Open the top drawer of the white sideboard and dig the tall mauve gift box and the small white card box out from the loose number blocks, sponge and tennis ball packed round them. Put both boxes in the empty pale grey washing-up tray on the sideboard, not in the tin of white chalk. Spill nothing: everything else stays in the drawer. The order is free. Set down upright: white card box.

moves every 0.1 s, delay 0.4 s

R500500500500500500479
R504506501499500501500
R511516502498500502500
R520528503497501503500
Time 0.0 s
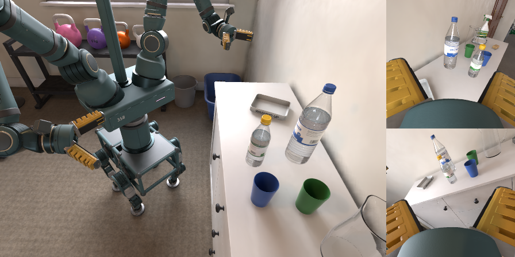C543 R447601347597515517511532406087e377531392 L550590475557512419418507443087e474517532

R527539503496501504500
R531544504495501505500
R532545504495502505500
R532545504495502505500
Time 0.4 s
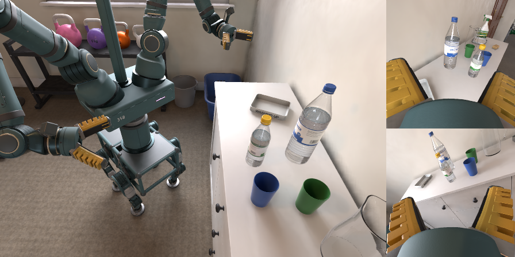C543 R452609348597519516510529405067e379534389 L550590475557512419418507443087e474517532

R532546504495502506500
R531545504495501506500
R532546505495501506500
R532546505495502505500
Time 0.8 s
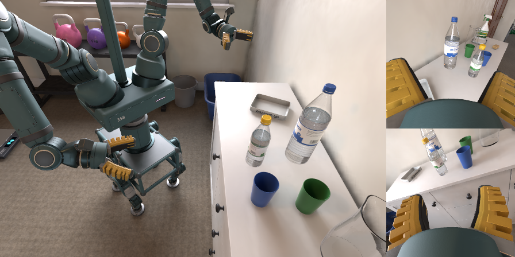C543 R465628349596526513506523403067e386543378 L550590475557512419418507443087e474517532

R532546504495502505500
R532546504495502505500
R532545504495501506500
R532546505494501506500
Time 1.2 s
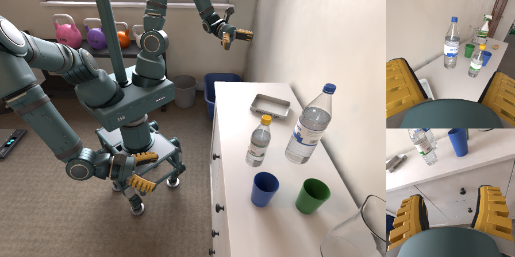C543 R479647351594534509503517401067e396554369 L550590475557512419418507443087e474517532

R532545504494502505500
R531545504495502505500
R531546504495502506500
R529542504495502505500
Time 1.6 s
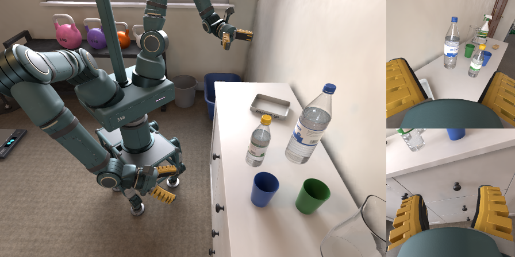C543 R490663353591541506502510401067e408569362 L550590475557512419418507443087e474517532

R526537503496502504500
R518526502497501503500
R510515501
R504505500499501501500
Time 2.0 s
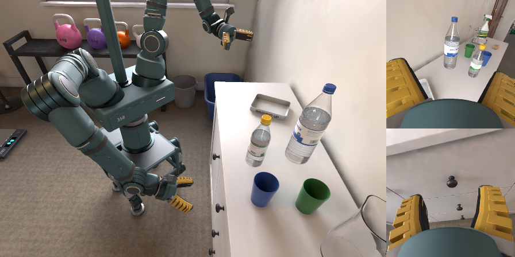C543 R504683355588548500499503400067e421583361 L550590475557512419418507443087e474517532

hold
hold
R500500499500500500500
hold
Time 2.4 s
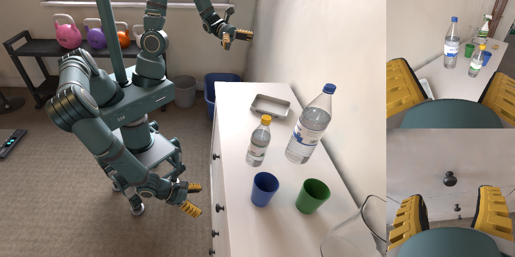C543 R508689355587550498498501400067e427590362 L550590475557512419418507443087e474517532

R500500500
R506505501
R516514501
R525522502
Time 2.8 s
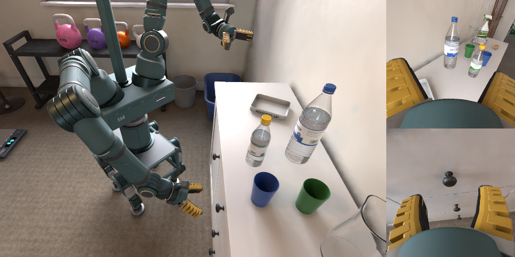C543 R508689355587550498498500400067e428590362 L550590475557512419418507443087e474517532

R529525501
R528522501
R523517501500500500460
R518512500500500500460
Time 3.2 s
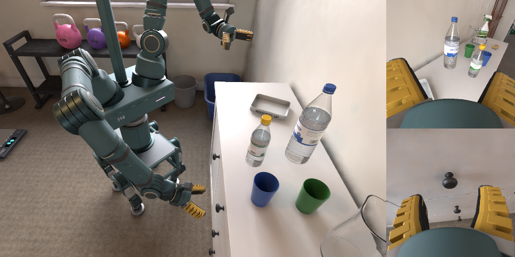C543 R514694356587550498498500400067e432595363 L550590475557512419418507443087e474517532

R516510500500500500460
R511507500
hold
R501500500499500500460
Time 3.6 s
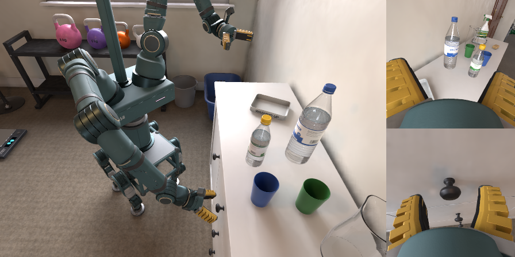C543 R525702356587550499498500400067e438605366 L550590475557512419418507443087e474517532

R500500500500500500469
R500500500500500500500
hold
hold
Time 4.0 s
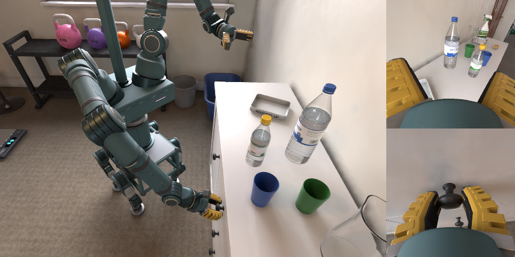C543 R527703356587550498498500400032e440608367 L550590475557512419418507443087e474517532

hold
hold
hold
R497501500
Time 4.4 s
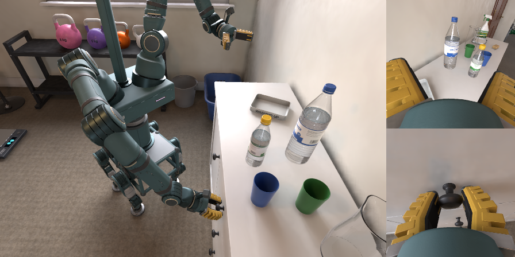C543 R527703356587550498498500400030e440608367 L550590475557512419418507443087e474517532

R493501500
R484501500
R475501501
R465501501
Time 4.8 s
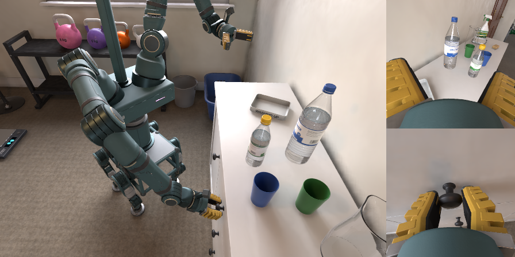C543 R526703356587550498498500400029e439608367 L550590475557512419418507443087e474517532

R458501501
R453501501
R450501501
R446501502
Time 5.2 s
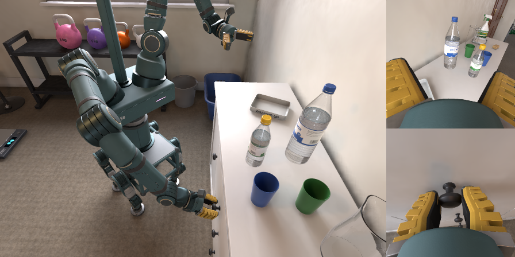C543 R517703356587550498498500400029e436605365 L550590475557512419418507443087e474517532

R443501502
R444501502
R444501502
R445501502
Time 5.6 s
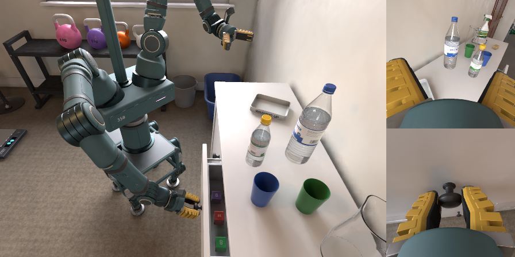C543 R497703356587550498498500400029e425601360 L550590475557512419418507443087e474517532

R445501502
R449501503
R454501503
R460501503
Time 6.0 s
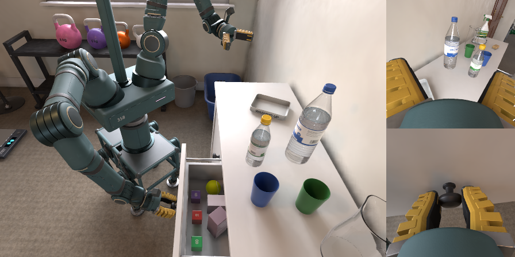C543 R478703357587550498498500400029e412597356 L550590475557512419418507443087e474517532

R467501503
R475501502
R482501502
R489501502
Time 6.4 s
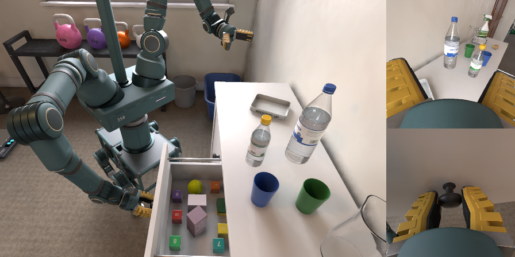C543 R460703357587550498498500400029e402596355 L550590475557512419418507443087e474517532

hold
hold
hold
R498501502501500500540
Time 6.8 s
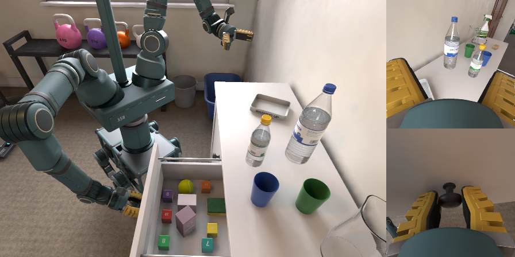C543 R453703357587550498498500400029e398595355 L550590475557512419418507443087e474517532

hold
hold
hold
hold
hold
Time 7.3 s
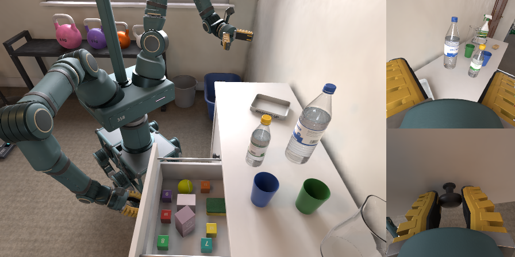C543 R452703357587550498498500400037e398595355 L550590475557512419418507443087e474517532

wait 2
R490494500e497493501 L498505491502503502489
R480487500e491485501 L496511481505505505500
R472478501e485476503 L493518469508509508500
R471472500 L491522462510511510500
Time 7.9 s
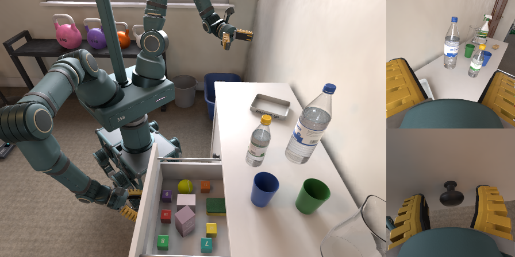C543 R452703358587550498498500400063e397595355 L550590475557512419418507443087e474517532

R472468501 L488526460511512511500
R478466500 L486522463512511512500
R484473501500500500500 L482523464512511513500
R491482500 L480524464512511512500
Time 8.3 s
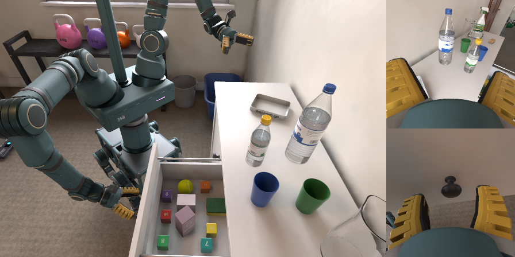C543 R442695358587550498498500400063e392587356 L548597464546525415411503454077e479518530

R496491500 L477528462513511510500
L475529460515511509500
L472531458515511507500
L473531458515510505500
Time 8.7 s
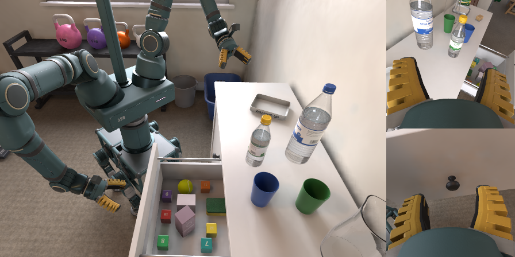C543 R435685358587550498498500400063e387575359 L542605450529543414406495466077e487520527

L473531458514509503500
L473531458514508502500
L474531456513507501500
L477530456512505500500e520515449
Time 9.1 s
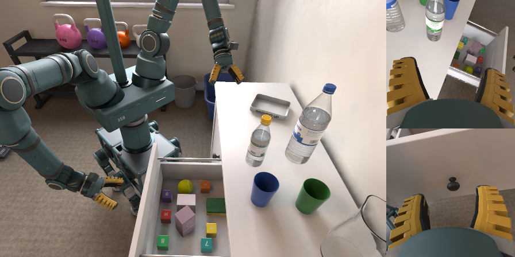C543 R435683358587550498498500400063e387575359 L530619431508564424402489481077e499524517

L481526463509503499500e503508445
L485520471506501498500
L488516476505500498500
L487517473504500498500
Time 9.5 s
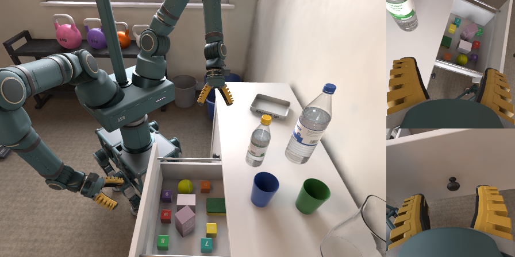C543 R435683358587550498498500400063e387575359 L521630416500576435401490488077e511530500

R500500500 L485523466505499498500
L480527458505498497500
L478529455504496497500
L478529455502495497500
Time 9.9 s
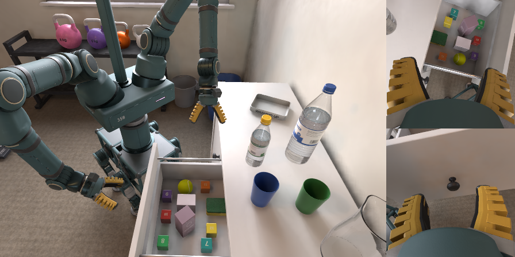C543 R435683358587550498498500400063e387575359 L514640402500582443401493489077e505531479

L478529455501492497500
L478530455500490497500
L477531453498488498500
L478530455497486498500
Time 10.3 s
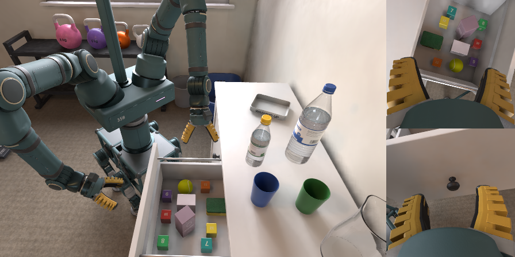C543 R435683358587550498498500400063e387575359 L507650387505585448401497485077e489538453

L479530456497483498500e441545463
L481531459497482498500e445548469
L488533467497481499500e457549475
L496533477498481500500
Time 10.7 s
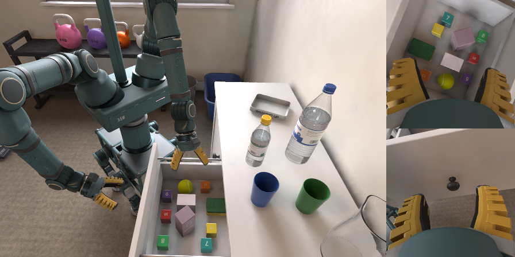C543 R435683358587550498498500400063e387575359 L497664366517585449405500469077e468552433

L501528487498485500500
L502521493498490500500
L502510498499495500500
L501503500500498500500
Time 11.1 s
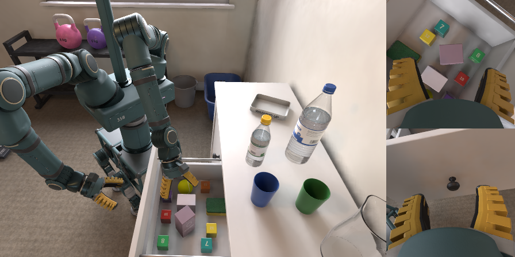C543 R435683358587550498498500400063e387575359 L492675353529583452414501449077e451571423

L501500500
hold
L501504499
L504516496500499500500
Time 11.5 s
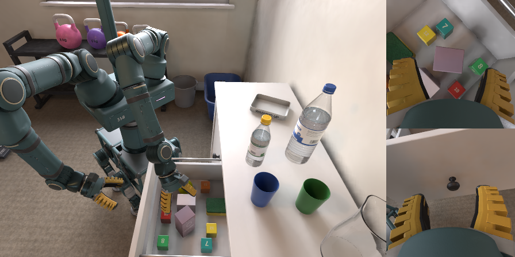C543 R435683358587550498498500400063e387575359 L492682350535582455421500438077e449578421

L507528493500498500500
L508533492
L507530492500499500500e511530494
L505524494e511524496
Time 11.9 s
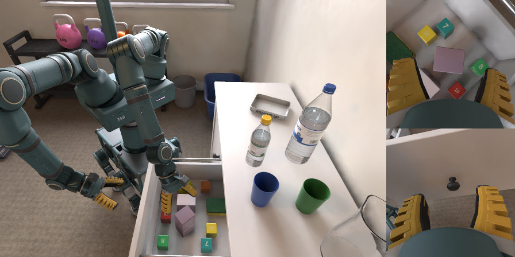C543 R435683358587550498498500400063e387575359 L493686349536582455422500438077e449581420

L504519496499500500475e507518498
L502510498e502510499
L501504499500500500500e500506499
Le500501500
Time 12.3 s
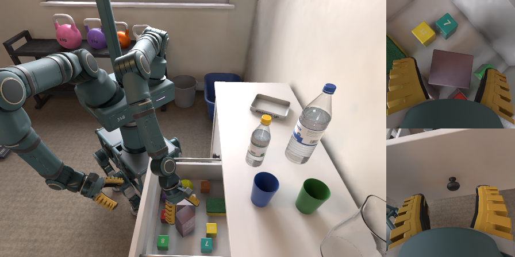C543 R435683358587550498498500400063e387575359 L496697346536582456423500436077e454593417

hold
hold
hold
hold
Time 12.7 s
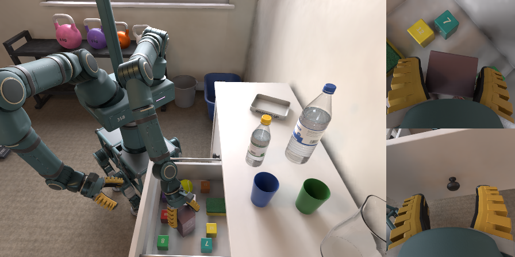C543 R435683358587550498498500400063e387575359 L496700346536582456423500436058e454596417

hold
L500489500
L500478500
L500466500
L500461501
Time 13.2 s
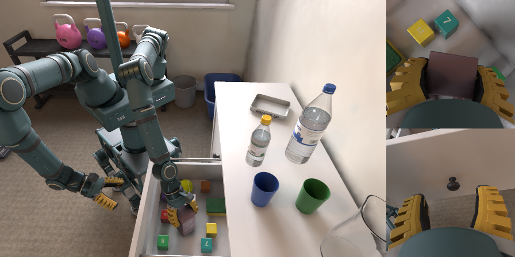C543 R435683358587550498498500400063e387575359 L496700346536582456423500436058e454596417

L499458500
L499462500
L500471500
L501482500
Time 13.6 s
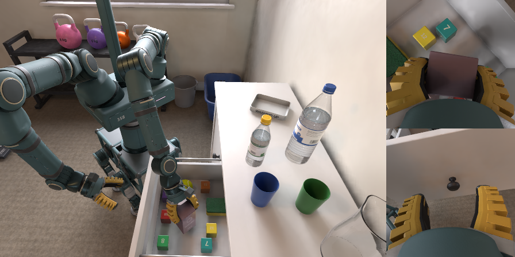C543 R435683358587550498498500400063e387575359 L496686346536582456423500437058e455585419

L501492500
hold
hold
hold
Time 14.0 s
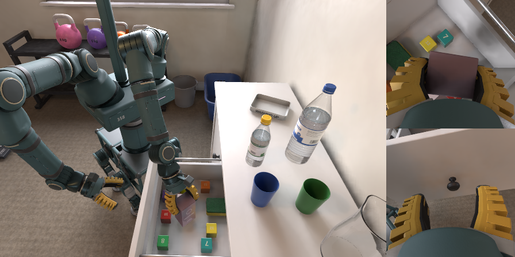C543 R435683358587550498498500400063e387575359 L496676346536582456423500436058e458574422

L500485501500499500500
L502469503500498500500
L507455510500497500500
L514455520500496500500
L520459529500496500500
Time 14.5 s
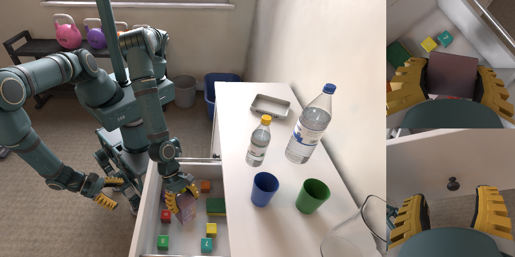C543 R435683358587550498498500400063e387575359 L496674346537582456423500436058e458572422

L524465536500496500500
L528469540500496500500
L528471541500496500500
L528473541501496500500
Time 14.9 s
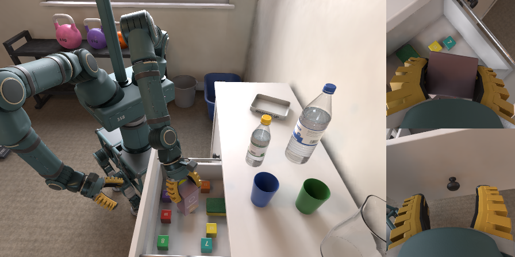C543 R435683358587550498498500400063e387575359 L500658351538582457426500433058e461556430

L529474542501496500500
L532476542501496500500
L532478541500496500500
L534480541500496500500
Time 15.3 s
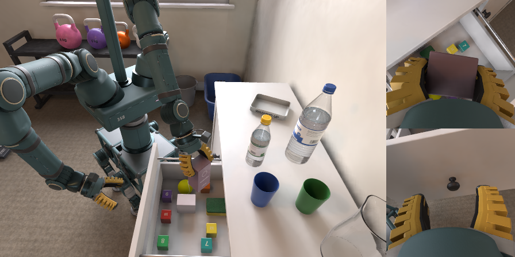C543 R435683358587550498498500400063e387575359 L512644369541582459430500429058e464542440

L535483541500497500500
L537487541500497500500
L538489540500496500500
L539492539500496500500
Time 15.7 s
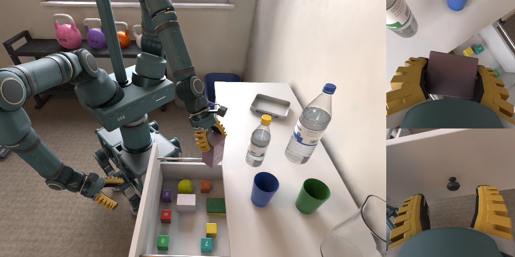C543 R435683358587550498498500400063e387575359 L525634387543582462434500425058e471532452

L540494539500496500500
L542497538500496500500
L541499537501496500500
L542500538501496499500
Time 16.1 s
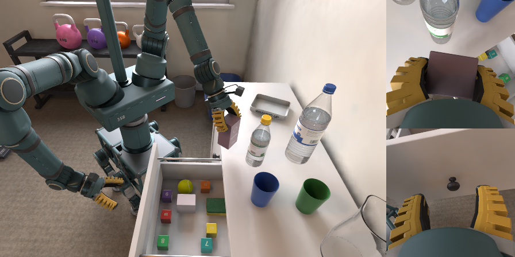C543 R435683358587550498498500400063e387575359 L539630401544582464437499422058e480527463

L542501537500497499500
L543501537500497500500
L543501537500496500500
L543500539500496500500e532508536
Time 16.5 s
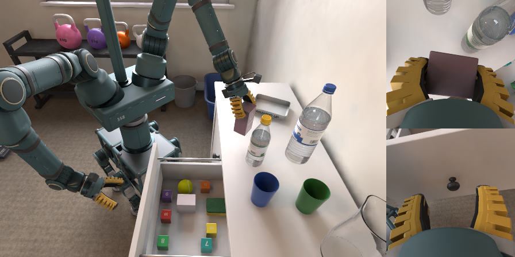C543 R435683358587550498498500400063e387575359 L556629417546582467441500419058e492527473

L542500537499497500500e530510536
L542500537499497500500e529512538
L542501538500496500500
L542501538500496500500
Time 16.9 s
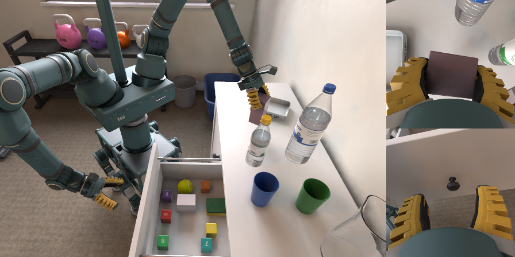C543 R435683358587550498498500400063e387575359 L575630435548582470446500416058e505529486

L542501538500496500500
L537502534500497500500
L531501528500498500500
L521500518500498500500
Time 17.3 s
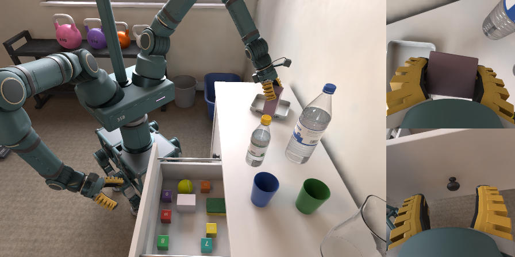C543 R435683358587550498498500400063e387575359 L593630450550582472450500413058e517534501

L511500510
hold
L501500501
hold
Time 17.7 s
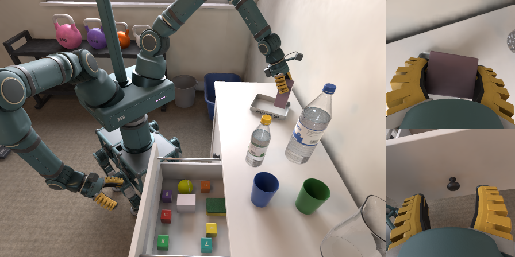C543 R435683358587550498498500400063e387575359 L605630461550582473453500412058e523541511

L500500500
L499502500
L499511500
L500521500
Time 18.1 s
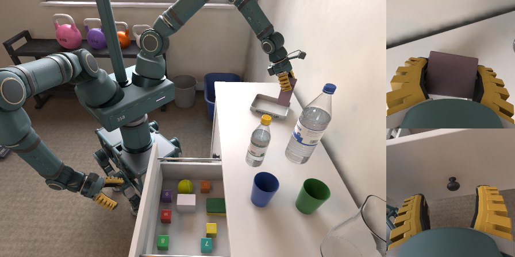C543 R435683358587550498498500400063e387575359 L607630463551582474454500411058e524541512

L500525499
L500521500
L500516500
L500512501
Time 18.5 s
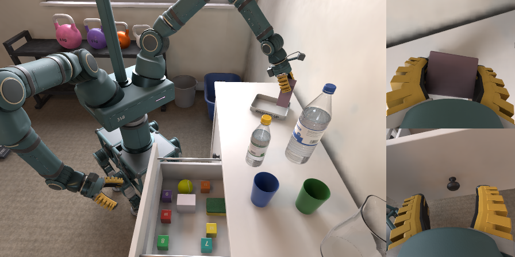C543 R435683358587550498498500400063e387575359 L607635462551582474454500411058e525543510

L500507500
hold
hold
hold
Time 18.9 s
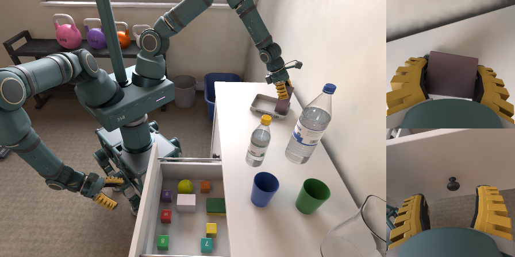C543 R435683358587550498498500400063e387575359 L607643463551582474454500411058e528546507

L500500500500500500511
hold
hold
hold
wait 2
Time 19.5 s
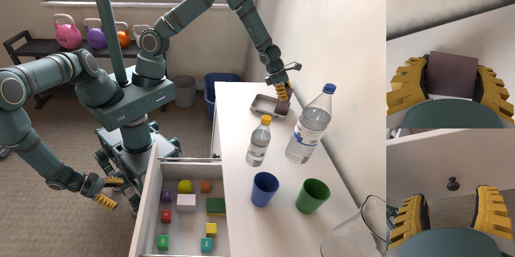C543 R435683358587550498498500400063e387575359 L607643462551582474454500411061e528546506

L496486502
L490473502
L477466495500499500500
L466474484501498502500
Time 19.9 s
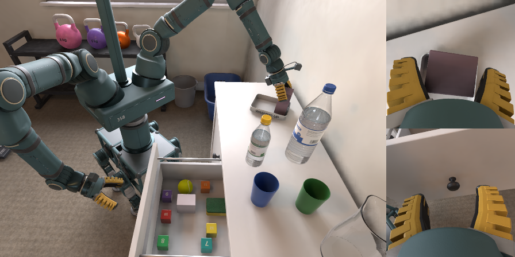C543 R435683358587550498498500400063e387575359 L607643462551582474454500411076e528546506

L460489472501496503500
L458502466501495504500
L457509463501496503500e477488453
L458510464501496503500e476491452
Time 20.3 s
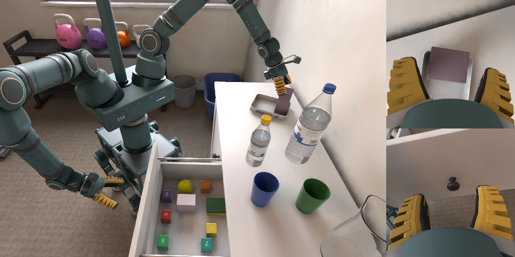C543 R435683358587550498498500400063e387575359 L599632460550582474455500411076e520537507

L457511462501496503500e475494452
L458512463501495504500e476498457
L458513463501495504500
L457515463501496504485
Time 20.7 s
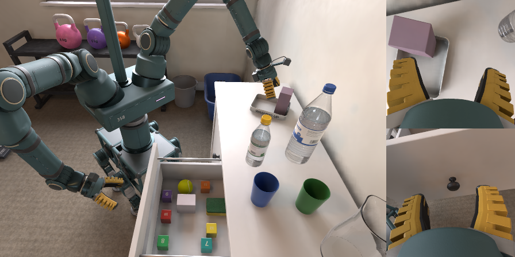C543 R435683358587550498498500400063e387575359 L583633448548585478460499408076e510531490

L458515464501496503500
L459517465501496503500
L460518466501496503500
L458520464501496504500
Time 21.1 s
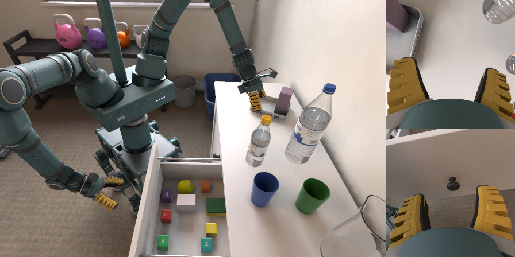C543 R435683358587550498498500400063e387575359 L564639431545588482467498406076e500531473

L460521465501495504500
L461522466501495504500
L460524466501496503500
L460524466501496503500
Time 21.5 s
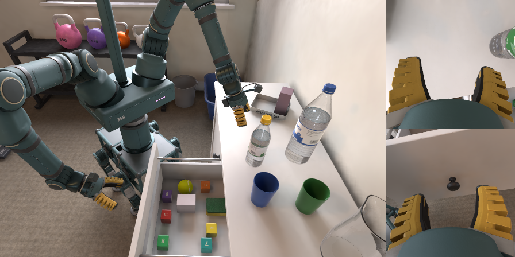C543 R435683358587550498498500400063e387575359 L549645418542589486472498404063e491535458

L461524467501496503500
L462523467500496504500e484521475
L461523467500496504500e485522476
L460524465501496504500e491524478
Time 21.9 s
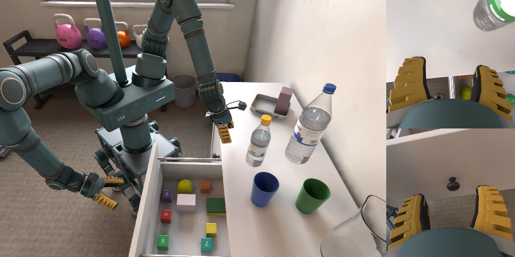C543 R435683358587550498498500400063e387575359 L530656402538592490479499402063e484542446

L460524466501496503500e494526479
L462524467501496503500e496527481
L460524466500496503500e496530481
L462525467500495504500
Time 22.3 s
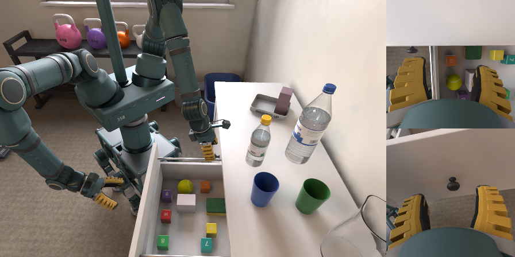C543 R435683358587550498498500400063e387575359 L516664390535594493485498401063e478551436

L466531470500495504500e499537482
L475535476501496504500
L486534486501497503500
L496526494500498502500
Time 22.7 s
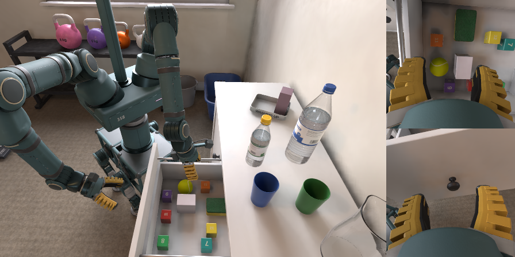C543 R435683358587550498498500400063e387575359 L498676374530595497492499400063e476563428

L500515499
L501506500
hold
hold
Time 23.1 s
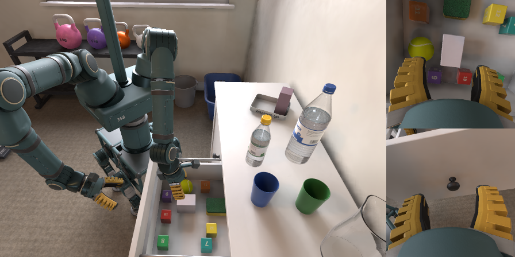C543 R435683358587550498498500400063e387575359 L491689368526596500497501400063e477577423

L503514498500499500500
L505528497
L506536498500499500500
L506533498
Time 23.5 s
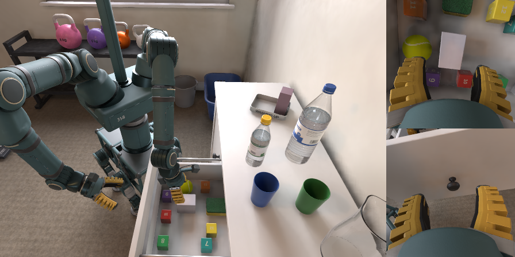C543 R435683358587550498498500400063e387575359 L492690368526597499497500400063e477579422

L504527499
L503522500500500500481
L502513499
hold
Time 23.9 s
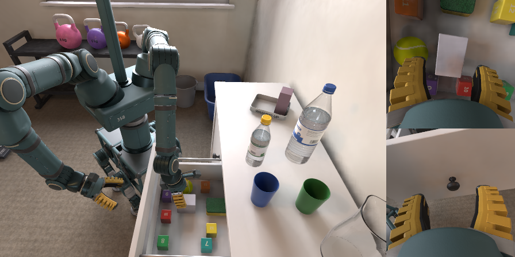C543 R435683358587550498498500400063e387575359 L494701367526597500498500400063e478590420

L500501500
hold
hold
hold
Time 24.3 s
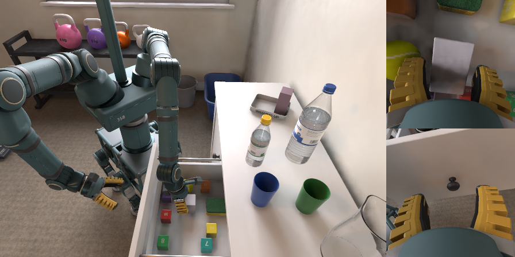C543 R435683358587550498498500400063e387575359 L495709366526597500498500400063e479596420

hold
L500500500500500500494
hold
hold
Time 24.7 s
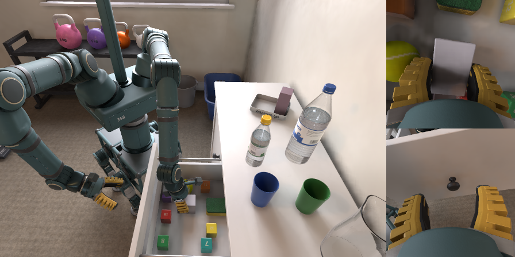C543 R435683358587550498498500400063e387575359 L495709366526597500498500400048e479596420

L500490500
L500478500
L500465500
L500460500
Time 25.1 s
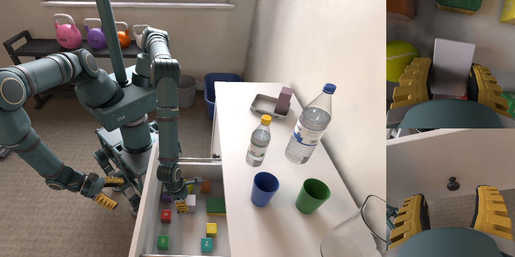C543 R435683358587550498498500400063e387575359 L495709366526597500498500400047e479596420

L500458499e500466507
L500462500e499469508
L500471500
L500481500
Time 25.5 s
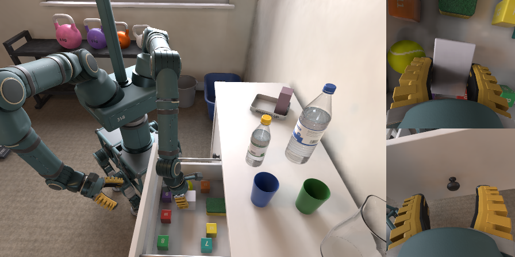C543 R435683358587550498498500400063e387575359 L495697366526597499498500400047e479585421

L500491500
hold
hold
hold
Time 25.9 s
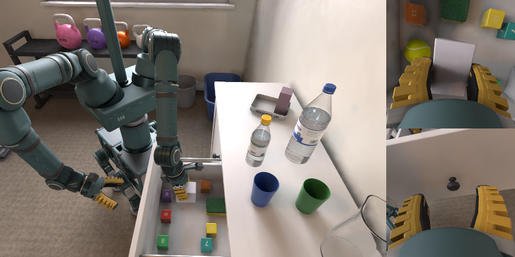C543 R435683358587550498498500400063e387575359 L495684366526597500498500400047e479575424

L501485501500501500500
L502468504500502500500
L506454511500504500500
L511453520500505500500
L519456530500505500500
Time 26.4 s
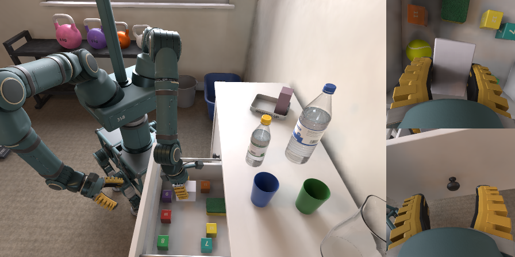C543 R435683358587550498498500400063e387575359 L495682367526597500498500400047e480574425

L523462537500505500500
L525466541501505500500
L525468542501505500500e514464537
L526471542501504500500e513468538
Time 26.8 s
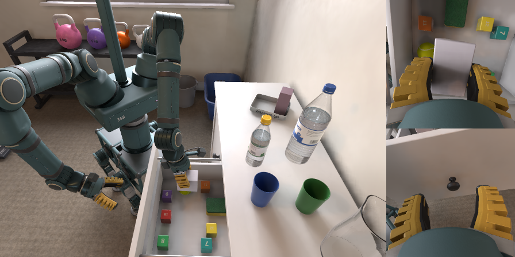C543 R435683358587550498498500400063e387575359 L498666372526597498492499400047e484556434

L528472543500504500500e514470541
L530475543500504500500
L532478542501505500500
L534482542501505500500
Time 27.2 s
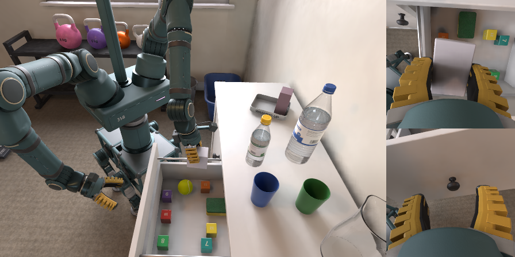C543 R435683358587550498498500400063e387575359 L508652389526597496485500401047e490541450

L536486542500505500500
L538489542500504500500
L540492542500504500500
L541496541501505500500
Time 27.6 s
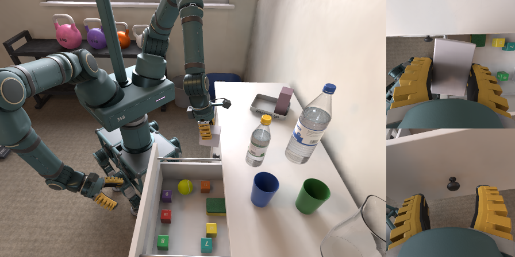C543 R435683358587550498498500400063e387575359 L522641409525597494478500402047e497532467

L543499540501505500500
L542500538500504500500
L543501539500504500500
L542501538500505500500
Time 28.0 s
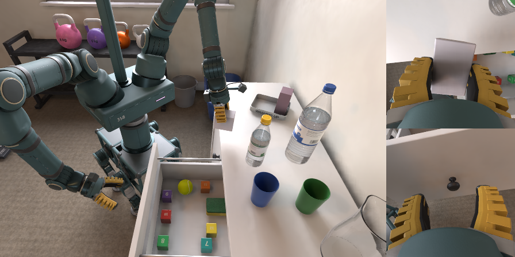C543 R435683358587550498498500400063e387575359 L538638426525597493471500404047e504529483

L543501539500505499500
L543501540500505499500
L543501539500505500500
L543501539500504500500
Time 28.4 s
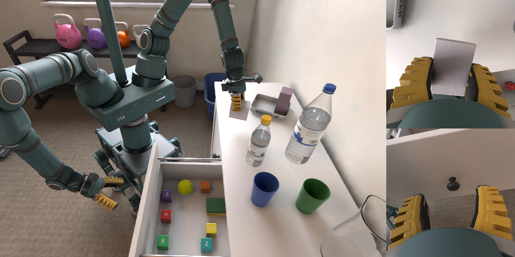C543 R435683358587550498498500400063e387575359 L556638442524597491465500406047e510530494

L543502539500504500500
L538502535500504500500
L534501532500504500500
L523500521500503499500
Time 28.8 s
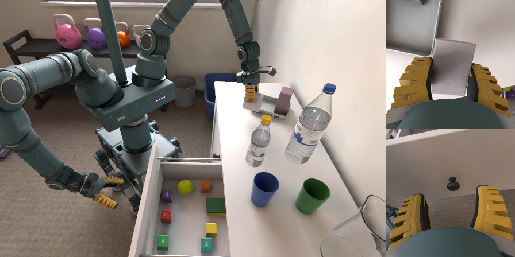C543 R435683358587550498498500400063e387575359 L571639456524597490460500409047e516534505

L513500512500502499500
L505500504
L501500501
hold
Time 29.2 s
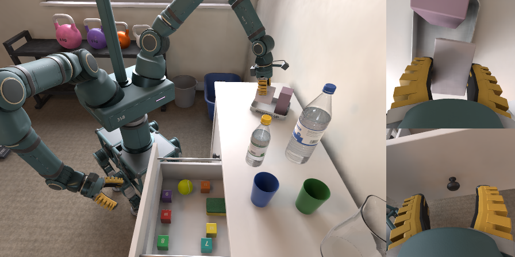C543 R435683358587550498498500400063e387575359 L586639470523597488455500411047e521539512

hold
L500511499
L500522500
L500526500
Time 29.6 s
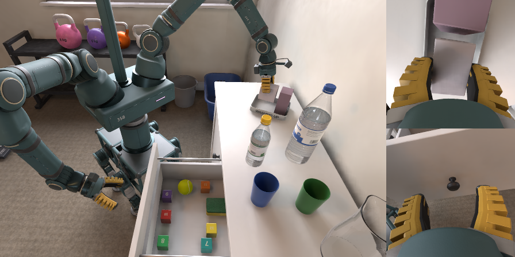C543 R435683358587550498498500400063e387575359 L588640472523597488454500411047e522539513

L500521500
L499516500
L500513500
L500508500
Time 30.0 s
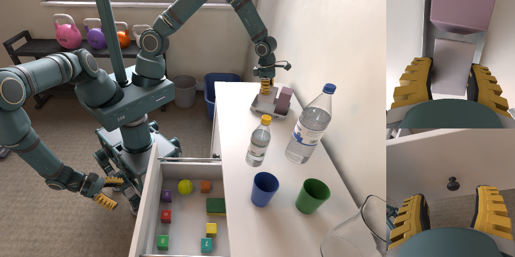C543 R435683358587550498498500400063e387575359 L589645472523597488454500411047e525542512

hold
hold
L500501500500500500517
hold
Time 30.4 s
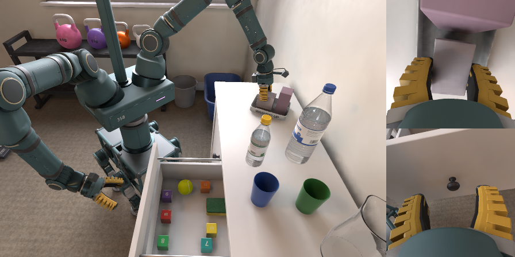C543 R435683358587550498498500400063e387575359 L589652472523597488454500411047e527545510

hold
hold
hold
hold
L499491501
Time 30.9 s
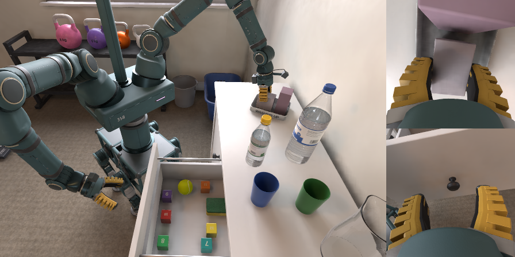C543 R435683358587550498498500400063e387575359 L588652472523597488454500411049e527545510

L497477502
L493463506
L487456512501499500500
L481455521502498499500
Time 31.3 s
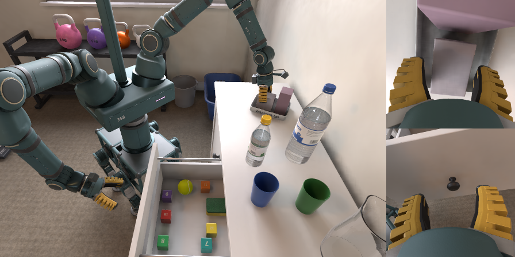C543 R435683358587550498498500400063e387575359 L588651472523597488454500411065e527544511

L475460528502498498500
L475469528502498498500
L481478522502498499500
L490489512
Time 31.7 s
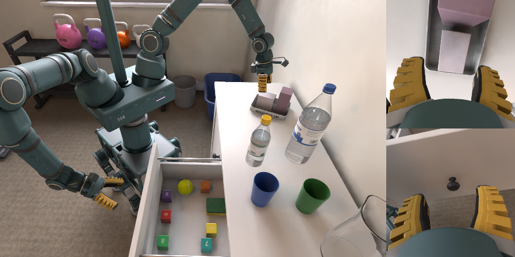C543 R435683358587550498498500400063e387575359 L583635477524596490455502411065e516534517

L496496506
L499499502500500500500
hold
hold
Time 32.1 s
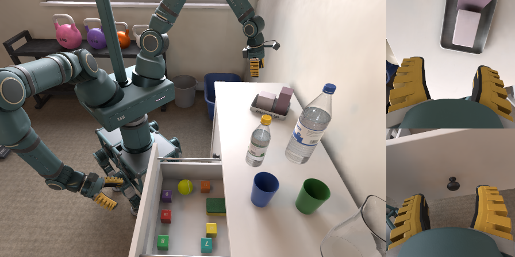C543 R435683358587550498498500400063e387575359 L575625486527596492457505410065e504526522

hold
hold
hold
hold
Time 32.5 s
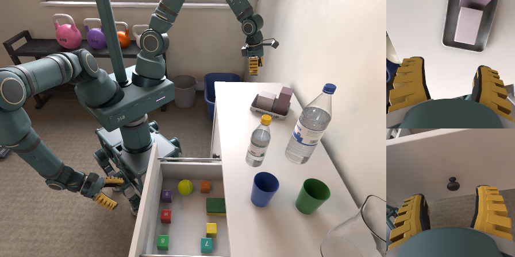C543 R435683358587550498498500400063e387575359 L575625486527596492457505410065e503526522

hold
hold
hold
hold
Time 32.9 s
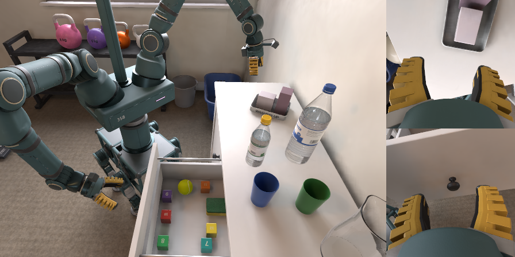C543 R435683358587550498498500400063e387575359 L575625486527596492457505410065e504526522

hold
hold
hold
hold
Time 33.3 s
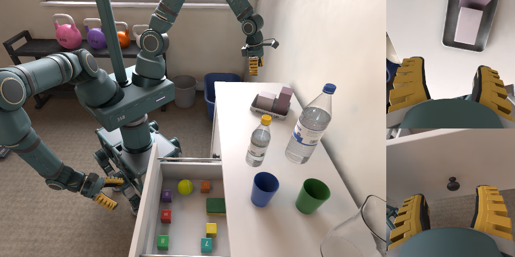C543 R435683358587550498498500400063e387575359 L575625486527596492457505410065e504526522

done
